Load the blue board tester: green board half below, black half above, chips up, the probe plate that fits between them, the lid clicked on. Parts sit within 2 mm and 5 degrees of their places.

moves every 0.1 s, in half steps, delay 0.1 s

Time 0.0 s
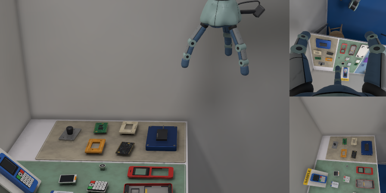C523 R543594516500600500459500409142t500418647i571541647m429541647e620503487

hold
B504502500
B516506500
B530511499
B543515499
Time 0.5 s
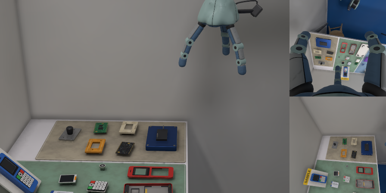C523 R537593516499600500458499409142t500418647i571541647m429541647e614503487

B550518499
B551518499
B546517500
B537514500
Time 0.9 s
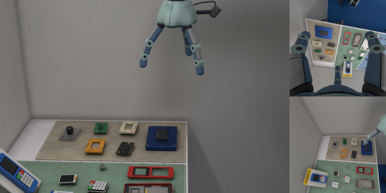C523 R512594519500600500458500409142t500418647i571541647m429541647e590503489

B525509500
hold
hold
hold
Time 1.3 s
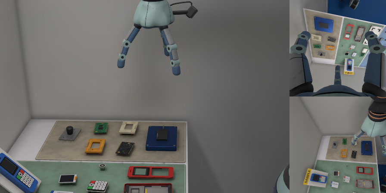C523 R506594520500600500458500409142t500418647i571541647m429541647e583503490

hold
hold
hold
hold
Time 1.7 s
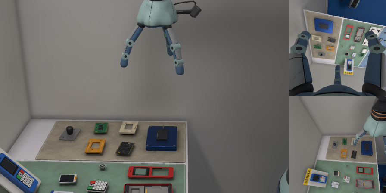C523 R506594519500600500458500409142t500418647i571541647m429541647e584503490

hold
hold
hold
R497500503500506500500t500512500i490494500m510494500
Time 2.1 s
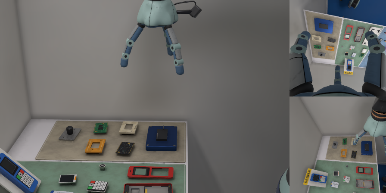C523 R506594519499600500458500409142t500418647i571541647m429541647e584503490

R493500507500514500500
R482500516500532500500t500511500i491495500m509495500
R471500525500552500500t500507499i491495499m509495499
R463500533500566500500t500506500i491495500m509495500
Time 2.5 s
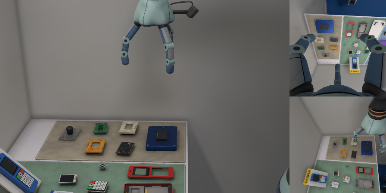C523 R502593523499600500437499422121t500432647i559534647m441534647e580504492

R458502538500576500500t500505500i491495500m509495500
R457506539501580501500t500506500i490494500m510494500
R456510541501582501500t500507500i490494500m510494500
R457520539500580500500t500508500i490494500m510494500
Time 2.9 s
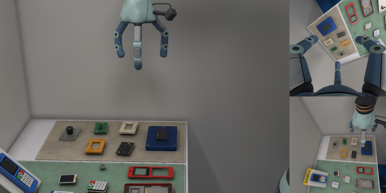C523 R494594530500600500407500463101t500438647i549528647m451528647e572506495

R457532539500580500500t500508500i490494500m510494500
R454546539501582501500t500508500i490494500m510494500
R454558539501582501500t500508500i490494500m510494500
R457570539501580501500t500508500i495498500m505498500
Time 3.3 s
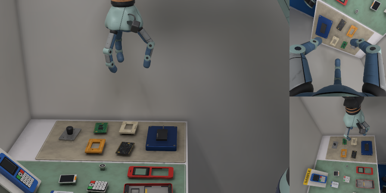C523 R484603539500600500403500525076t500448647i537521647m462521647e561512502

R457578539501580501500t500511500i495497500m505497500
R456584541501580501500t500512500i496498500m504498500
R456588541501580501500t500501499i498499499m502499499
R457588539501582501500t500508498i487492496m513492496
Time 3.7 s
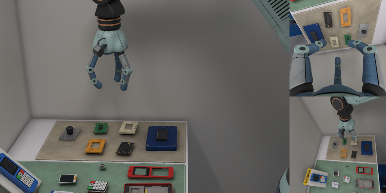C523 R474623549501600500441500581058t500460647i531518647m469518647e544525512

R457586539501580501500t500505500i499499500m501499500
R460582536501572501500t500511498i489494497m511494497
R467574529501560501500t500502501i505503502m495503502
R478562517501540501500t500499501
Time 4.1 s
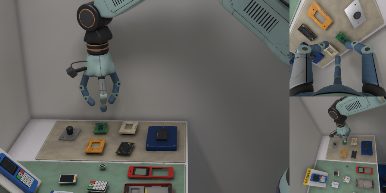C523 R466639556501600500487500599043t500467645i524514645m476514645e536536518

R489548509500520503500
R496536504500508503500
R500526500
R500514500
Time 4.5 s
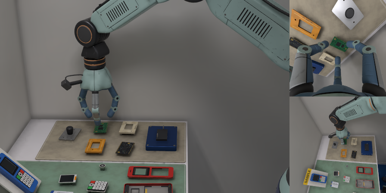C523 R464649558500600500501500600053t500465647i530517647m470517647e531544521

hold
hold
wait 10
R503510500
R504518501
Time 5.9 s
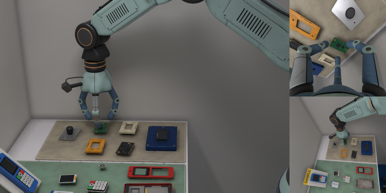C523 R464650558500600500501500600053t500465647i530517647m470517647e531545521

R501524501
R500526500
R500522500
R500518500
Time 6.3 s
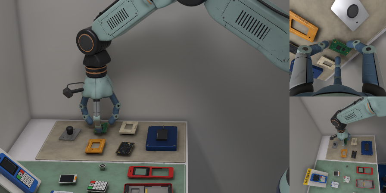C523 R464655558500600500501500600053t500465647i530517647m470517647e529547522

R500514500
R500508500
R500506500
hold
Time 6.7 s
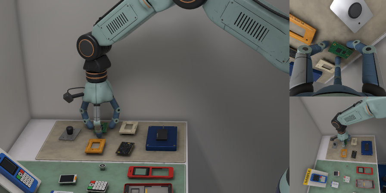C523 R464658558500600500501500600053t500465647i530517647m470517647e529548522

hold
Rt500512500i489494500m511494500
Rt500513500
Rt500504499i497498499m503498499
Rt500499499i498499499m502499499
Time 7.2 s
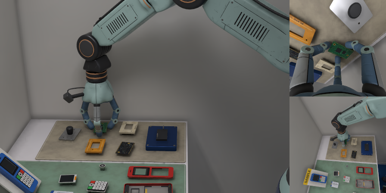C523 R464658559500600500501500600041t500473647i525515647m474515647e529548522

Rm502499498
R501500499i498499499
R501494499
R500488500
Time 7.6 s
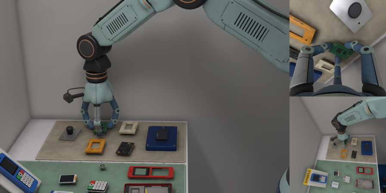C523 R464658558500600500501500600042t500472646i526514647m474514646e529548522

R500482500
R500476500
R500472500
R500470500
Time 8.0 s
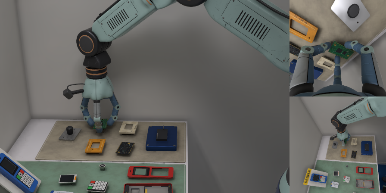C523 R464654558500600500501500600042t500472646i526514646m474514646e530546522

R500474500
R500482500
R500488500
hold
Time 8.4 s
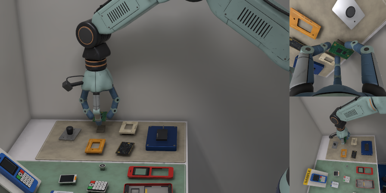C523 R464648558500600500501500600042t500472646i526514646m474514646e531544521

hold
hold
R504500498
R513500495
R531500488
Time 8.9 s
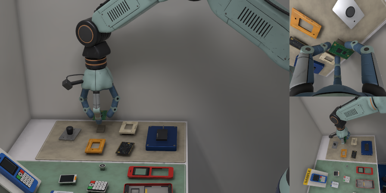C523 R465648558500600500501500600042t500472646i526514646m474514646e532542520

R552500480500502500500
R570500473500504500500
R584500467
R587500464499504499500
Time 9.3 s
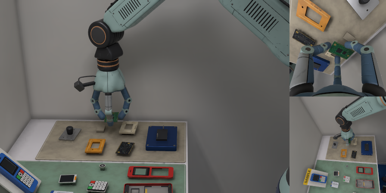C523 R475648554500600500502500600042t500472646i526514646m474514646e537535518

R587500464499504499500
R587500467499504499500
R587500467
R574500471501502499500
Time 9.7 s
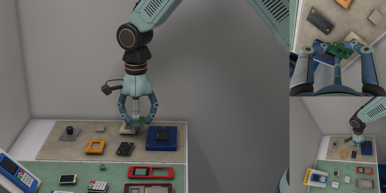C523 R497648545499600500506500600042t500472646i526514646m474514646e550521512

R559500476501502499500
R538500484499502499500
R518502493499502499500
R506504497
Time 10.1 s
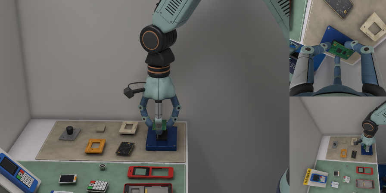C523 R508648541499600500507500600042t500472646i526514646m474514646e554518510

R500506500
R500506500
R500506500
hold
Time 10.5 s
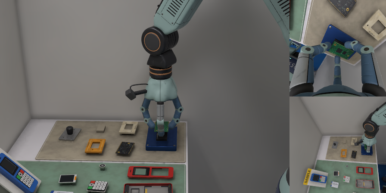C523 R509649540500600500507500600042t500472646i526514646m474514646e554518510

hold
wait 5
R500502503
hold
R501504501
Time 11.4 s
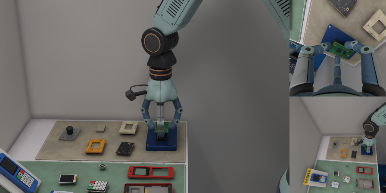C523 R509650541500600500507500600042t500472646i526514646m474514646e554518511

hold
R500504500
R500504500
R500504500
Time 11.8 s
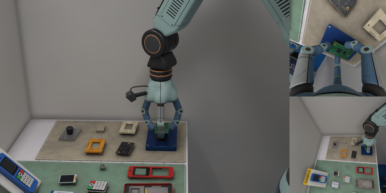C523 R509651541500600500507500600042t500472646i526514646m474514646e553519511

R500504500
R500504500
hold
R500502500
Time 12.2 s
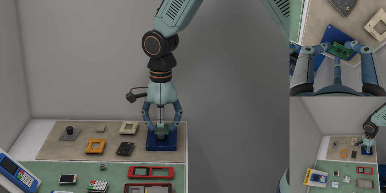C523 R509651541500600500507500600042t500472646i526514646m474514646e553519511

hold
hold
hold
Ri498500500m501500500
Rt500497500i501502500m499502500
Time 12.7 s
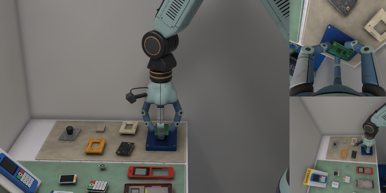C523 R509651541500600500507500600042t500472646i526514646m474514646e553519511

Rt500494500i503503500m496503500
Rt500494500i504503500m496504500
Ri504503500m496503500
hold
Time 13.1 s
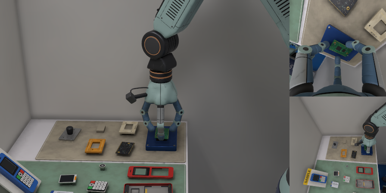C523 R509651541500600500507500600052t500466646i529517646m471517646e553519511

Ri501501500
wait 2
R500496500t500495500i504502500m496502500
R499490499
R494482497
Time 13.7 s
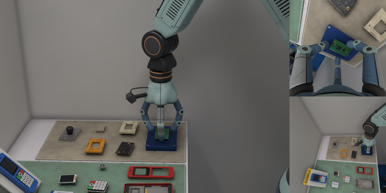C523 R509651541500600500507500600058t500463646i532518647m468519647e553519511

R487476496
R466480492
R445488486
R426494482
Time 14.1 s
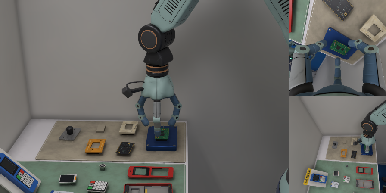C523 R503647539500600500507500600063t500460646i534520647m466520647e552519509

R413498481
R410502478
R410500478
R410500478
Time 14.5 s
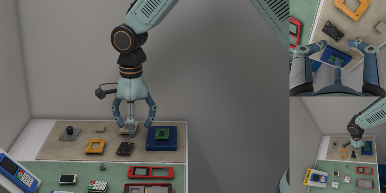C523 R487646536501600500507500600063t500460646i534520647m466520647e545524509

R412500479
R426502482
R442502486
R463506492
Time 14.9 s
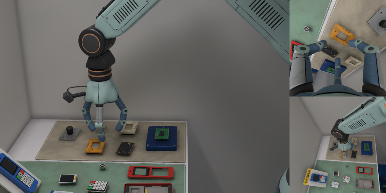C523 R467646531501600500507500600063t500460646i534520647m466520647e533534508

R482510496
R493514499
R499516499
R501512499
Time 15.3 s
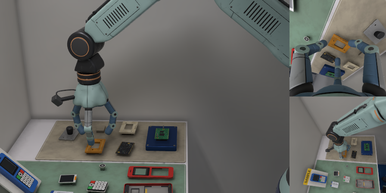C523 R463649530500600500507500600063t500460646i534520647m466520647e531537508

R500506500
R500504500
hold
hold
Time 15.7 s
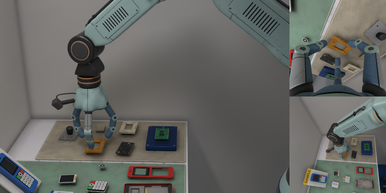C523 R463650530500600500507500600063t500460646i534520647m466520647e531537508

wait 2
R501506501
R501514501500500503500
R500520500
R500522500
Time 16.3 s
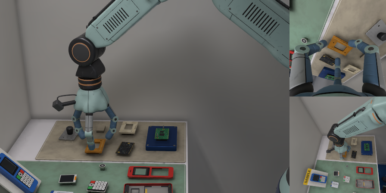C523 R463652530499600500507500600063t500460646i534520647m466520647e530537508

R500520500
R500516500
R500510500
R500506500
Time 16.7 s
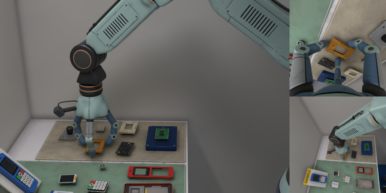C523 R463656530499600500507500600063t500460646i534520647m466520647e529539509

R500506500
hold
hold
hold
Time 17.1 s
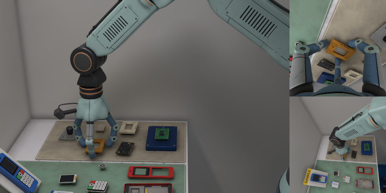C523 R463657530499600500507500600063t500460646i534520647m466520647e529540509

Rt500511500i490494500m510494500
hold
Rt500512500i490494500m510494500
Rt500499500i498499499m502500499
hold
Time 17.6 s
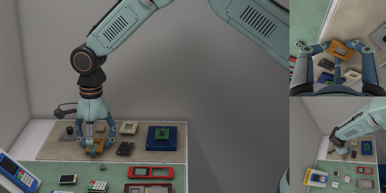C523 R463657530499600500507500600049t500469647i529516648m471516648e529540509

R500498500t500498499i498500498
R500492500m502500499
R500484500
R500480500
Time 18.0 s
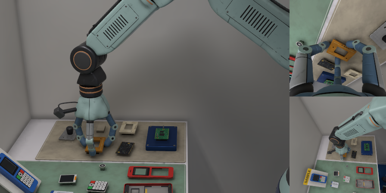C523 R463656530499600500507500600051t500467646i530516646m470517646e529540509

R500474500
R500472500
R500472500
R500474500
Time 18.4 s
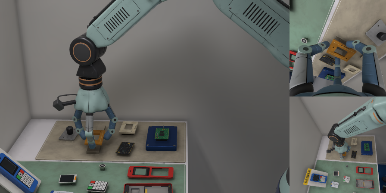C523 R463650530499600500507500600051t500467646i530516646m470517646e531537508

R500480500
R500488500
hold
hold
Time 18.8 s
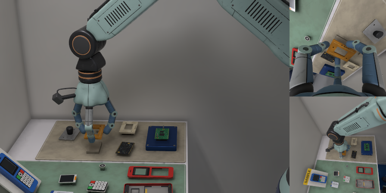C523 R463647530499600500507500600051t500467646i530516646m470517646e532535507

hold
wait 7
R501500501500496500500
R507500501500488500500
R517498502499472499500
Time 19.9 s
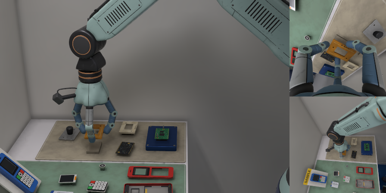C523 R464647530499600500505500600051t500467646i530516646m470517646e532535507

R527498506499454499500
R537500510499438499500
R543500510499428499500
R544500512499424499500
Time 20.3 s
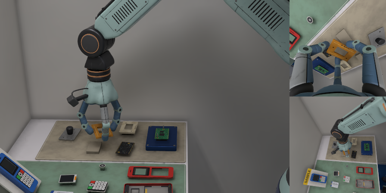C523 R470646532500600499467501594051t500467646i530516646m470517646e535532508

R546500513499424499500
R544500515499424499500
R544500515499422499500
R541500515500424497500
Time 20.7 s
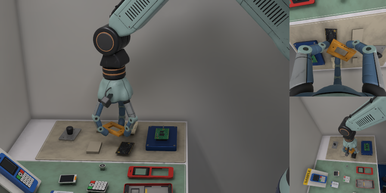C523 R480647535501600498420502560051t500467646i530516646m470517646e540528509

R540500516500422497500
R540500516500422497500
R540500516501422499500
R537500516500424500500
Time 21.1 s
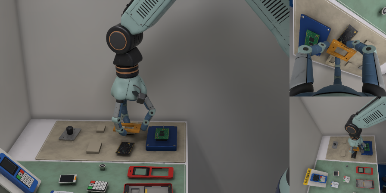C523 R489647538503600500400503506051t500467646i530516646m470517646e544525510

R537500516500424497500
R537500516500424497500
R536500515501422499500
R534500513501422499500
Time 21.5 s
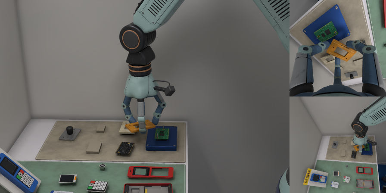C523 R497647542503600502414503450051t500467646i530516646m470517646e548522510

R534500513501422499500
R531498513500424500500
R533500512500426500500
R529500511501434499500
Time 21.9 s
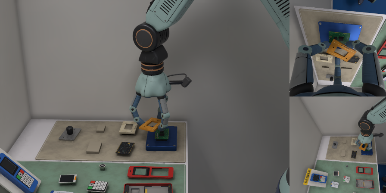C523 R505646545501600504456504410051t500467646i530516646m470517646e553519510

R523500508501446499500
R514502505500464500500
R506502503500482500500
R503504500
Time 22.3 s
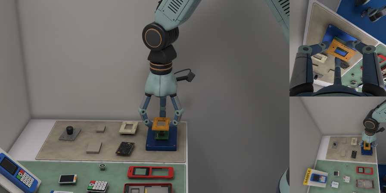C523 R509647546500600505491505401051t500467646i530516646m470517646e555517511

R500506500500498500500
R500508500
R500508500
hold
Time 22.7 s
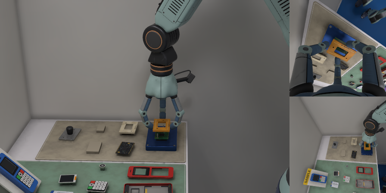C523 R509648546500600505492505400051t500467646i530516646m470517646e555518511

hold
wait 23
R500504500
R501508501
R501508501
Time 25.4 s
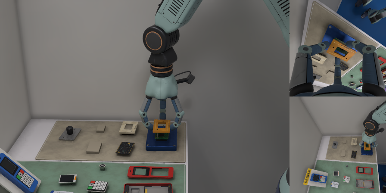C523 R509649546500600505492505400051t500467646i530516646m470517646e554518511

R500506500
R500504500
R500504500
R500504500
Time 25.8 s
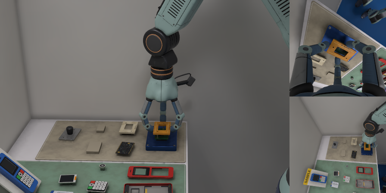C523 R510650546500600505492505400051t500467646i530516646m470517646e554519512

R500504500
R500504500
R500506500
R500508500
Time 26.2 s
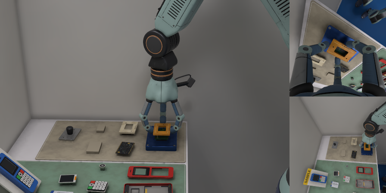C523 R509651546500600505492505400051t500467646i529516646m470517646e553520512

R500510500
R500508500
R500506500
R500504500
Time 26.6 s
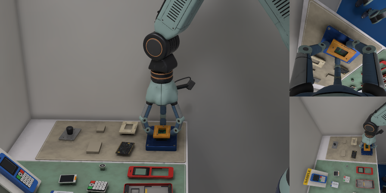C523 R510653546500600505492505400051t500467646i529516646m470517646e552520513

R500504500
hold
hold
hold
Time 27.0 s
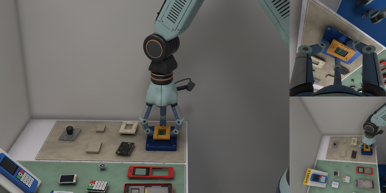C523 R510654546500600505492505400051t500467646i530516646m470517646e552521513

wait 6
Ri498500500
Rt500498500i500501500m500501500
Rt500495500i503503500m497502500
Rt500493500i505504500m496503500
Rm496503500
Rm496503500
Ri502501500
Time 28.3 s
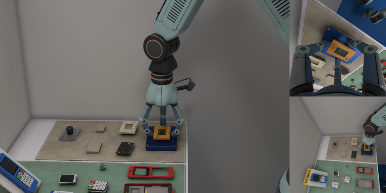C523 R510654546500600505492505400061t500461646i533519646m467519646e552521513

hold
Ri502501501
hold
Rm499501501
R500500500t500504500i496498500m503498500
R500496500i496497500m504498500
R499488499t500504500m504497500
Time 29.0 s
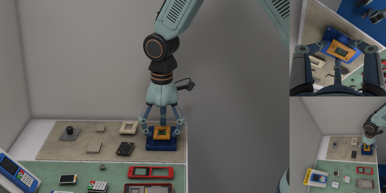C523 R510654546500600505492505400062t500462646i534520647m465520647e552521513

R499476499t500501500i498499500m502499500
R494470497t500509498i488493497m512493497
R486472492500504500500t500502500i497498499m503498499
R470478482500506500500t500500501i501501500m500500501
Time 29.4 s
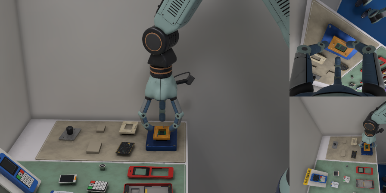C523 R508648546500600505491505401047t500468645i527515646m472516646e554518511

R453488471497508500500
R436496463496510499500m497502501
R428500459494512500500t500499500
R430500461496510502500
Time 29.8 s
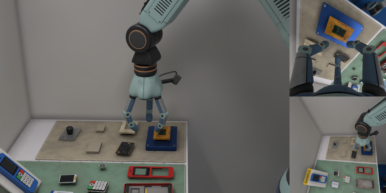C523 R497646539500600503484503401053t500465647i530517646m470517647e551520509

R441500466496510502500
R456504474497508500500
R473508485
R490512493
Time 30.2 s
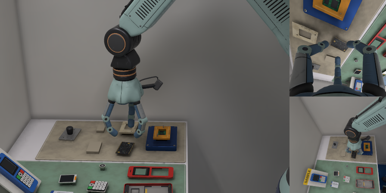C523 R485647532501600501478501402054t500465647i530518646m470518647e544524507

R497514497499500501500
R500514500
R500512500
R500506500
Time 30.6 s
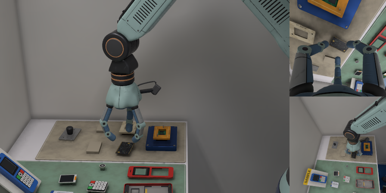C523 R484650532500600500478500402054t500465647i530518646m470518647e542526508

R500502500
hold
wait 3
R499508501500502500500
R500518503
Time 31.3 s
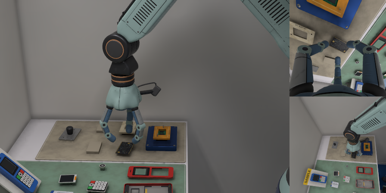C523 R484651532500600500477500403054t500465647i530518646m470518647e541526508

R501524501
R500524500
R500520500
R500516500
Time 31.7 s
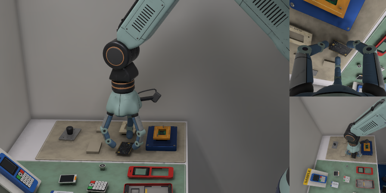C523 R484655532500600500477500403054t500465647i530518646m470518647e540528509

R500512500
R500508500
R500506500
R500504500
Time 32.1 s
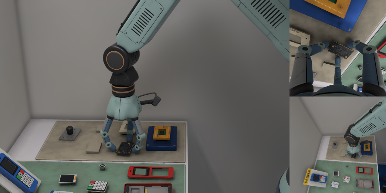C523 R484657532500600500477500403054t500465647i530518646m470518647e538530510

hold
R500502500500500500500
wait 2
Rt500512500i490494500m510494500
hold
Rt500511500i490494500m510494500
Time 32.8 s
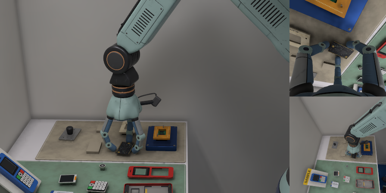C523 R484657532500600500477500403042t500473647i525515647m474515647e538530510

Rt500500499i499499499m501499499
Ri499500499m501500499
R501500501t500497499
R500494500
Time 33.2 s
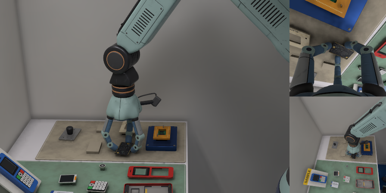C523 R484658532500600500477500403041t500473646i526514647m474515647e538530510

R500486500t500499500
R500480500t500501500
R500476500t500501500
R500472500
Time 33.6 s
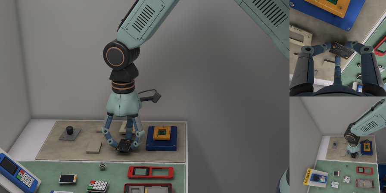C523 R484653532500600500477500403042t500473646i526514647m474515647e540528509

R500470500
R500474500
R500480500
R500488500
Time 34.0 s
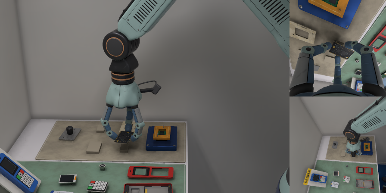C523 R484648532500600500477500403042t500473646i526514647m474515647e543525508

hold
hold
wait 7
R506500503
R514500508500498500500
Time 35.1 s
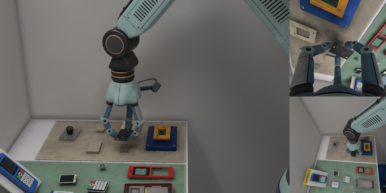C523 R485647532500600500477500403042t500473646i526514647m474515647e543525508

R532500519500494500500
R552500530500490500500
R570500542499486501500
R579500548500486500500
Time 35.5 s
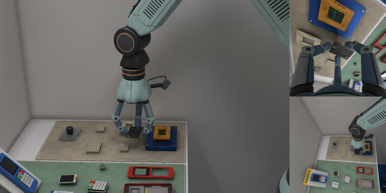C523 R495647538499600500484499401042t500473646i526514647m474515647e549521510

R572500544500486500500
R560500535500488500500
R542502523501492499500
R520502511
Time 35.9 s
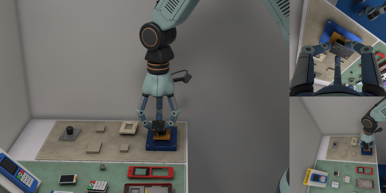C523 R508647546499600499492499400042t500473646i526514647m474515647e554519512

R507504504
R501504501
R500506500500500500500
R499506499
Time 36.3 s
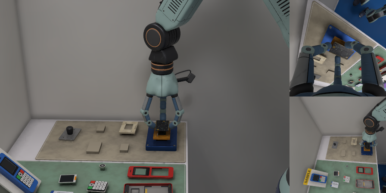C523 R510648547499600500493500400042t500473646i526514647m474515647e555519513

hold
hold
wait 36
R499504501
R499508501
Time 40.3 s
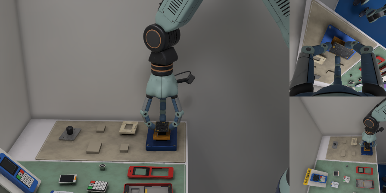C523 R509649547499600500493500400042t500473646i526514647m474515647e554519513

R499508501
R500506500
R500504500
R500504500
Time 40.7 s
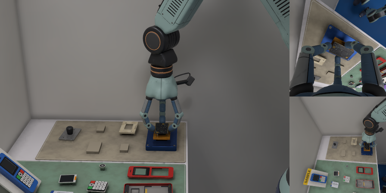C523 R509650547499600500493500400042t500473646i526514647m474515647e554520514

R500504500
R500506500
hold
hold
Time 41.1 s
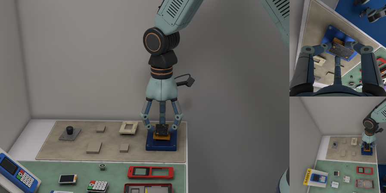C523 R509651547499600500493500400041t500473646i526514646m474515647e553520514

Ri499500500
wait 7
Rt500498500i501501500m500501500
Rt500494500i503502500m497502500
Rt500493500i505503500m496503500
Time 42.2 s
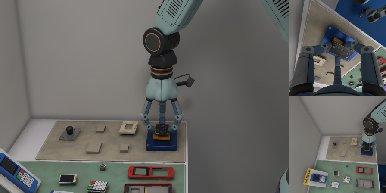C523 R509651547499600500493500400043t500472646i526514646m474515647e553520514

Ri505503501m496503500
Ri505503501
Ri502502501
Ri500501500
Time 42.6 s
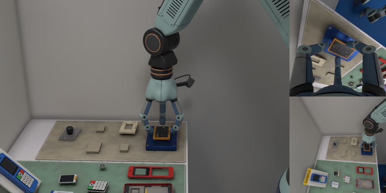C523 R509652547499600500493500400054t500466646i531517647m470518647e553520514

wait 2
R500496500t500506500i494496500m506496500
R500490500t500503500i496497499m505497499
R493480502t500512496i484490494m517490494
R482476502t500504500i496498500m504498500
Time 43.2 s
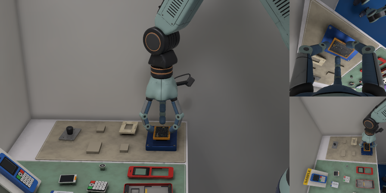C523 R509650547499600500493500400046t500469646i527516646m473516647e554520514

R456480502500498500500i498499501m502499501
R429488507t500500502i502501503m498501503
R411496509500498500500t500505498i492495497m508495497
R400498509500498500500t500517493i477487488m523487488
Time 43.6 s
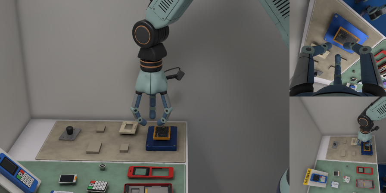C523 R497646548499600500494500400035t500474646i522513646m478513646e548523514

R396500511500498500500t500503499i495497498m505497498
R397500509500498500500t500495503i507504504m492504504
R397500509i514508507m486508507
R396500511501498501500
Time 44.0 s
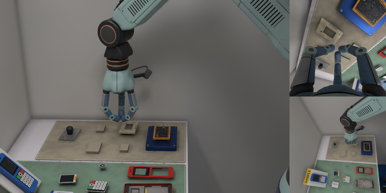C523 R475646550500600500496500400022t500478645i515509644m484509644e536535516

R396500511501496501500
R400500509
R408500509
R422500509500498503500
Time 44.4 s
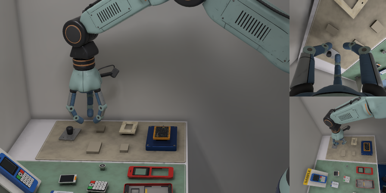C523 R455646552501600500498500400033t500475647i521512646m479512647e527548518

R449506504
R473510502
R490512502
R499516501500500500500
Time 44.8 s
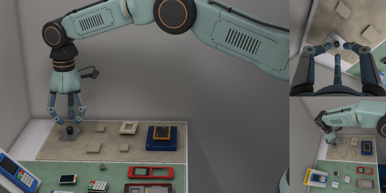C523 R443648553500600500498500400033t500475647i521512646m479512647e520563519

R499512501
R499506501
hold
hold
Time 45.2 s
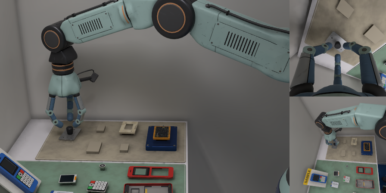C523 R442650554500600500499500400033t500475647i521512646m479512647e519565520

hold
R500502500
hold
hold
hold
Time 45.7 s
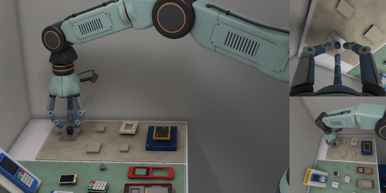C523 R442650554500600500498500400033t500475647i521512646m479512647e519565520

R500506500
R501514501
R501520501
R500520500
R500516500
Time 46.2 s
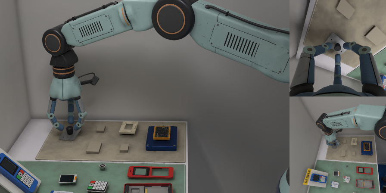C523 R443653554500600500498500400033t500475647i521512646m479512647e519566520

R500512500
R500510500
R500508500
R500506500
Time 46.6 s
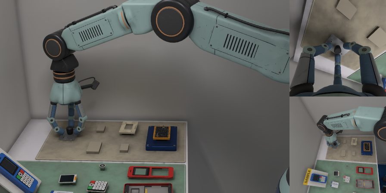C523 R443656554500600500498500400033t500475647i521512646m479512647e519567520

R500504500
hold
hold
Rt500505500i496498500m504498500
hold
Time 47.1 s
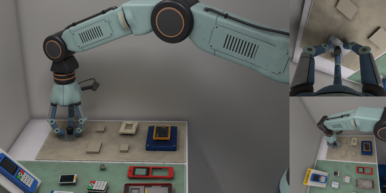C523 R443656554500600500498500400033t500475647i521512646m479512646e519567520

Rt500505500i496498500m504498500
Rt500505500i496497500m505498500
Rt500505500i496498500m505498500
Rt500505500i496497500m504497500
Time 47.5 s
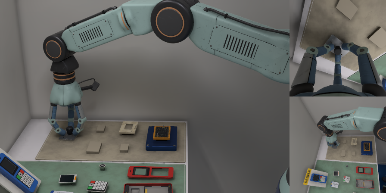C523 R443656554500600500498500400022t500481647i517510647m483510647e519567520

Rt500505500i496498500m505497500
Rt500500499i496498500m505497500
Ri499500500m505497500
Rt500512494i486492492m514492492
Rt500524487i474485480m526485480
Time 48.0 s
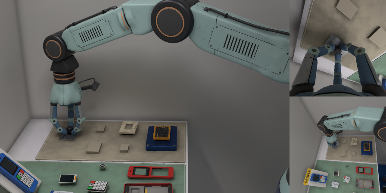C523 R443656554500600500499500400015t500484646i514508647m487507647e519567520

Rt500531481i465480469m534481469
R500500500
R500496500
R500490500m532480471
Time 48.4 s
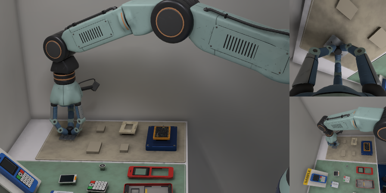C523 R443656554500600500498500400011t500487645i512508646m489507646e519567520

R500482500
R500474500
R500466500
R500464500
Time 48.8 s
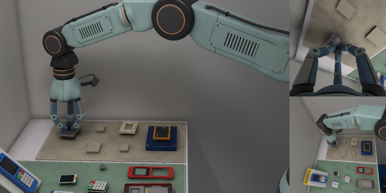C523 R443652554500600500498500400011t500487646i512508646m489507646e519565520

R500464500
R500468500
R500474500
R500486500
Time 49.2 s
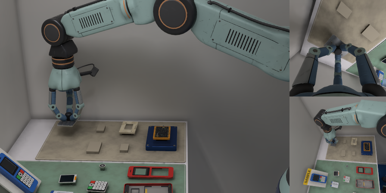C523 R443645554500600500498500400011t500487646i512508646m489507646e520562519

R500494500
hold
hold
hold
R507500498
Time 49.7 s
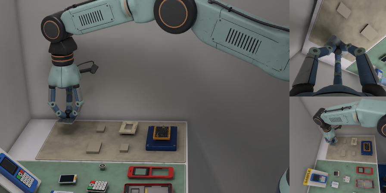C523 R443643554500600500499500400011t500487646i512508646m489507646e520562519

R517500497
R541500495500498500500t500527482i467479470m533480470
R566500491500496500500
R589498485500494500500
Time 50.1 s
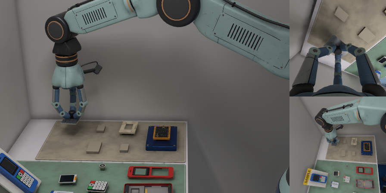C523 R447644553500600500499500400011t500487646i512508646m489507646e523555519

R601498484500492500500
R606500485500494500500
R606502485500494500500
R606500485500494500500
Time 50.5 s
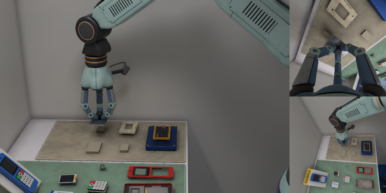C523 R471644549499600501504501400011t500487645i512507646m489507646e539532515

R606500485499494499500
R604500484499492499500
R603500485
R592500485500494500500
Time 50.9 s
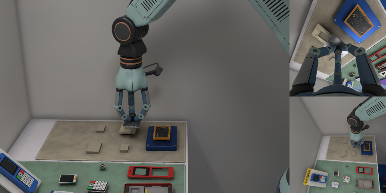C523 R491643546498600500509501400011t500487645i512507646m489507646e548523512

R576502487
R551502493500496497500
R525502497
R508506500
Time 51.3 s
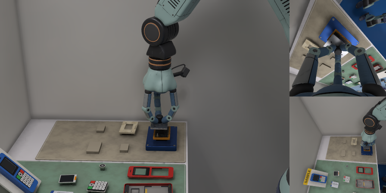C523 R508644544498600501512501401011t500487645i512507646m489507646e557516510

R501508501
R500508500
R500508500
hold
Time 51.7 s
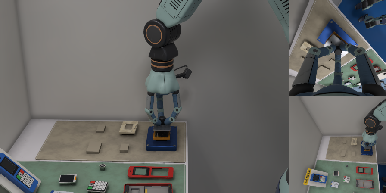C523 R509645544498600500513501401011t500487645i512507646m489507646e557517510

hold
hold
Rt501527483i467478470
hold
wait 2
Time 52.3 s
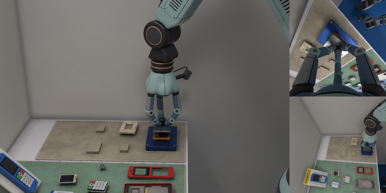C523 R509646544498600500513501401011t500487646i513507646m489507646e556517510

R499504499500502500500
R499508499
R500508500
R500504500500500503500
R500504500
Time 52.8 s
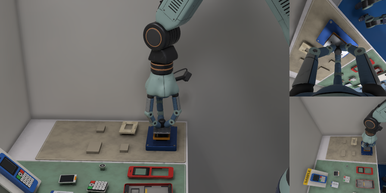C523 R509647544498600500512501401011t500487646i513507646m489507646e556517511

hold
R500504500
R500504500
R500506500
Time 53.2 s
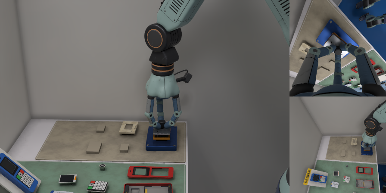C523 R509648544497600501512501401011t500487646i513507646m489507646e556517511

R500506500
R500504500
R500502500
hold
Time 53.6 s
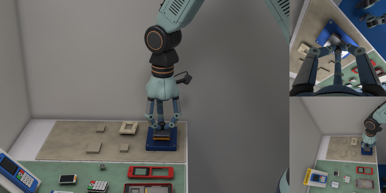C523 R509649544497600501512501401011t500487646i513507646m489507646e555518511

hold
R500504500
R500510500
R500512500t501527484m532479470
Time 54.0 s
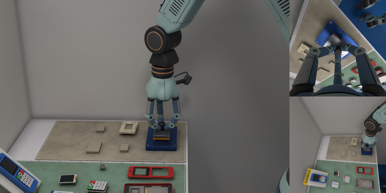C523 R509649544497600501512501401011t500487646i512507645m489507646e555518512

R500518500
R500522500
R500524500t500528482i466481472m533481471
R500528500
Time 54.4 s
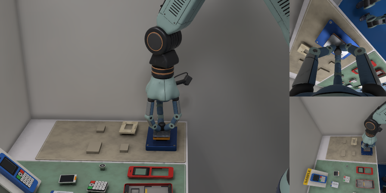C523 R509650544497600501512501401011t500487646i512507645m489507646e554518512

R500530500
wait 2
R500524500
R500518500
R500512500
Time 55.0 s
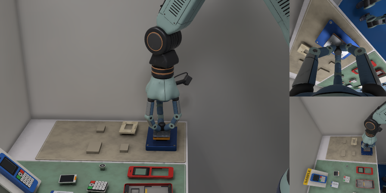C523 R509650544497600501512501401011t500487645i512507645m489507646e554518512

R500506500
R500502500
R500500500
hold
R500498500
hold
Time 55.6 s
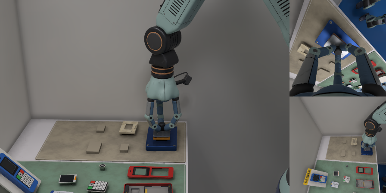C523 R509649544497600501512501401011t500487645i512507646m489508646e555518512

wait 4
Rt500515492i481489488m519489488
Rt500499500i499500500m501500500
Rt500498500i502501500m498501500
Rt500496500i503502500m497502500
Rt500490500i509505500m491505500
Rt500486500i511506500m488506499
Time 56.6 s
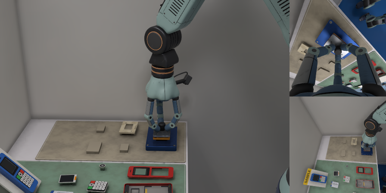C523 R509649544497600501512501401017t500484646i515509646m486509647e555518512

Rt500490500i509505500m491504500
Rt500496500i504502500
hold
hold
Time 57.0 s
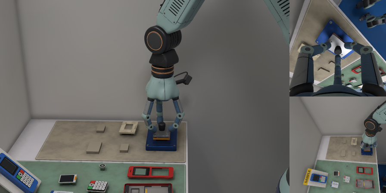C523 R509649544497600501512501401039t500472646i524514646m476514646e555518512

hold
R500496500
R500486500
R500474500
R501462499
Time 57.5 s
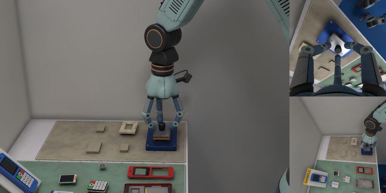C523 R509646544497600501512501401039t500472646i524514646m476514646e556517510

R500450500
R500442500
R501440499
R501446499
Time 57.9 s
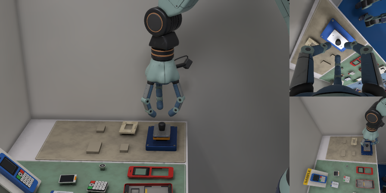C523 R509634544497600501512501401039t500472646i524514646m476514646e563512506

R500456500
R500470500
R500484500
hold
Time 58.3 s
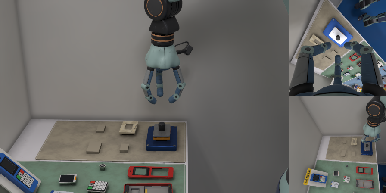C523 R509627543497600501512501401039t500472646i524514646m476514646e566510504

R500498500
hold
hold
hold
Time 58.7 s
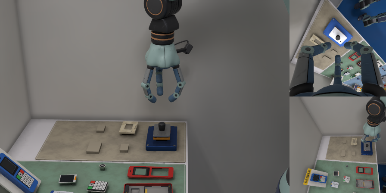C523 R509627543497600501512501401039t500472646i524514646m476514646e567510503

hold
hold
hold
hold
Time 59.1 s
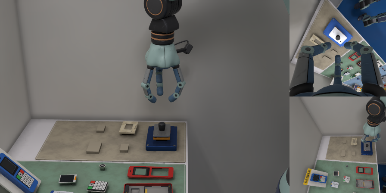C523 R509627543497600500512501401039t500472646i524514646m476514646e567510503

done
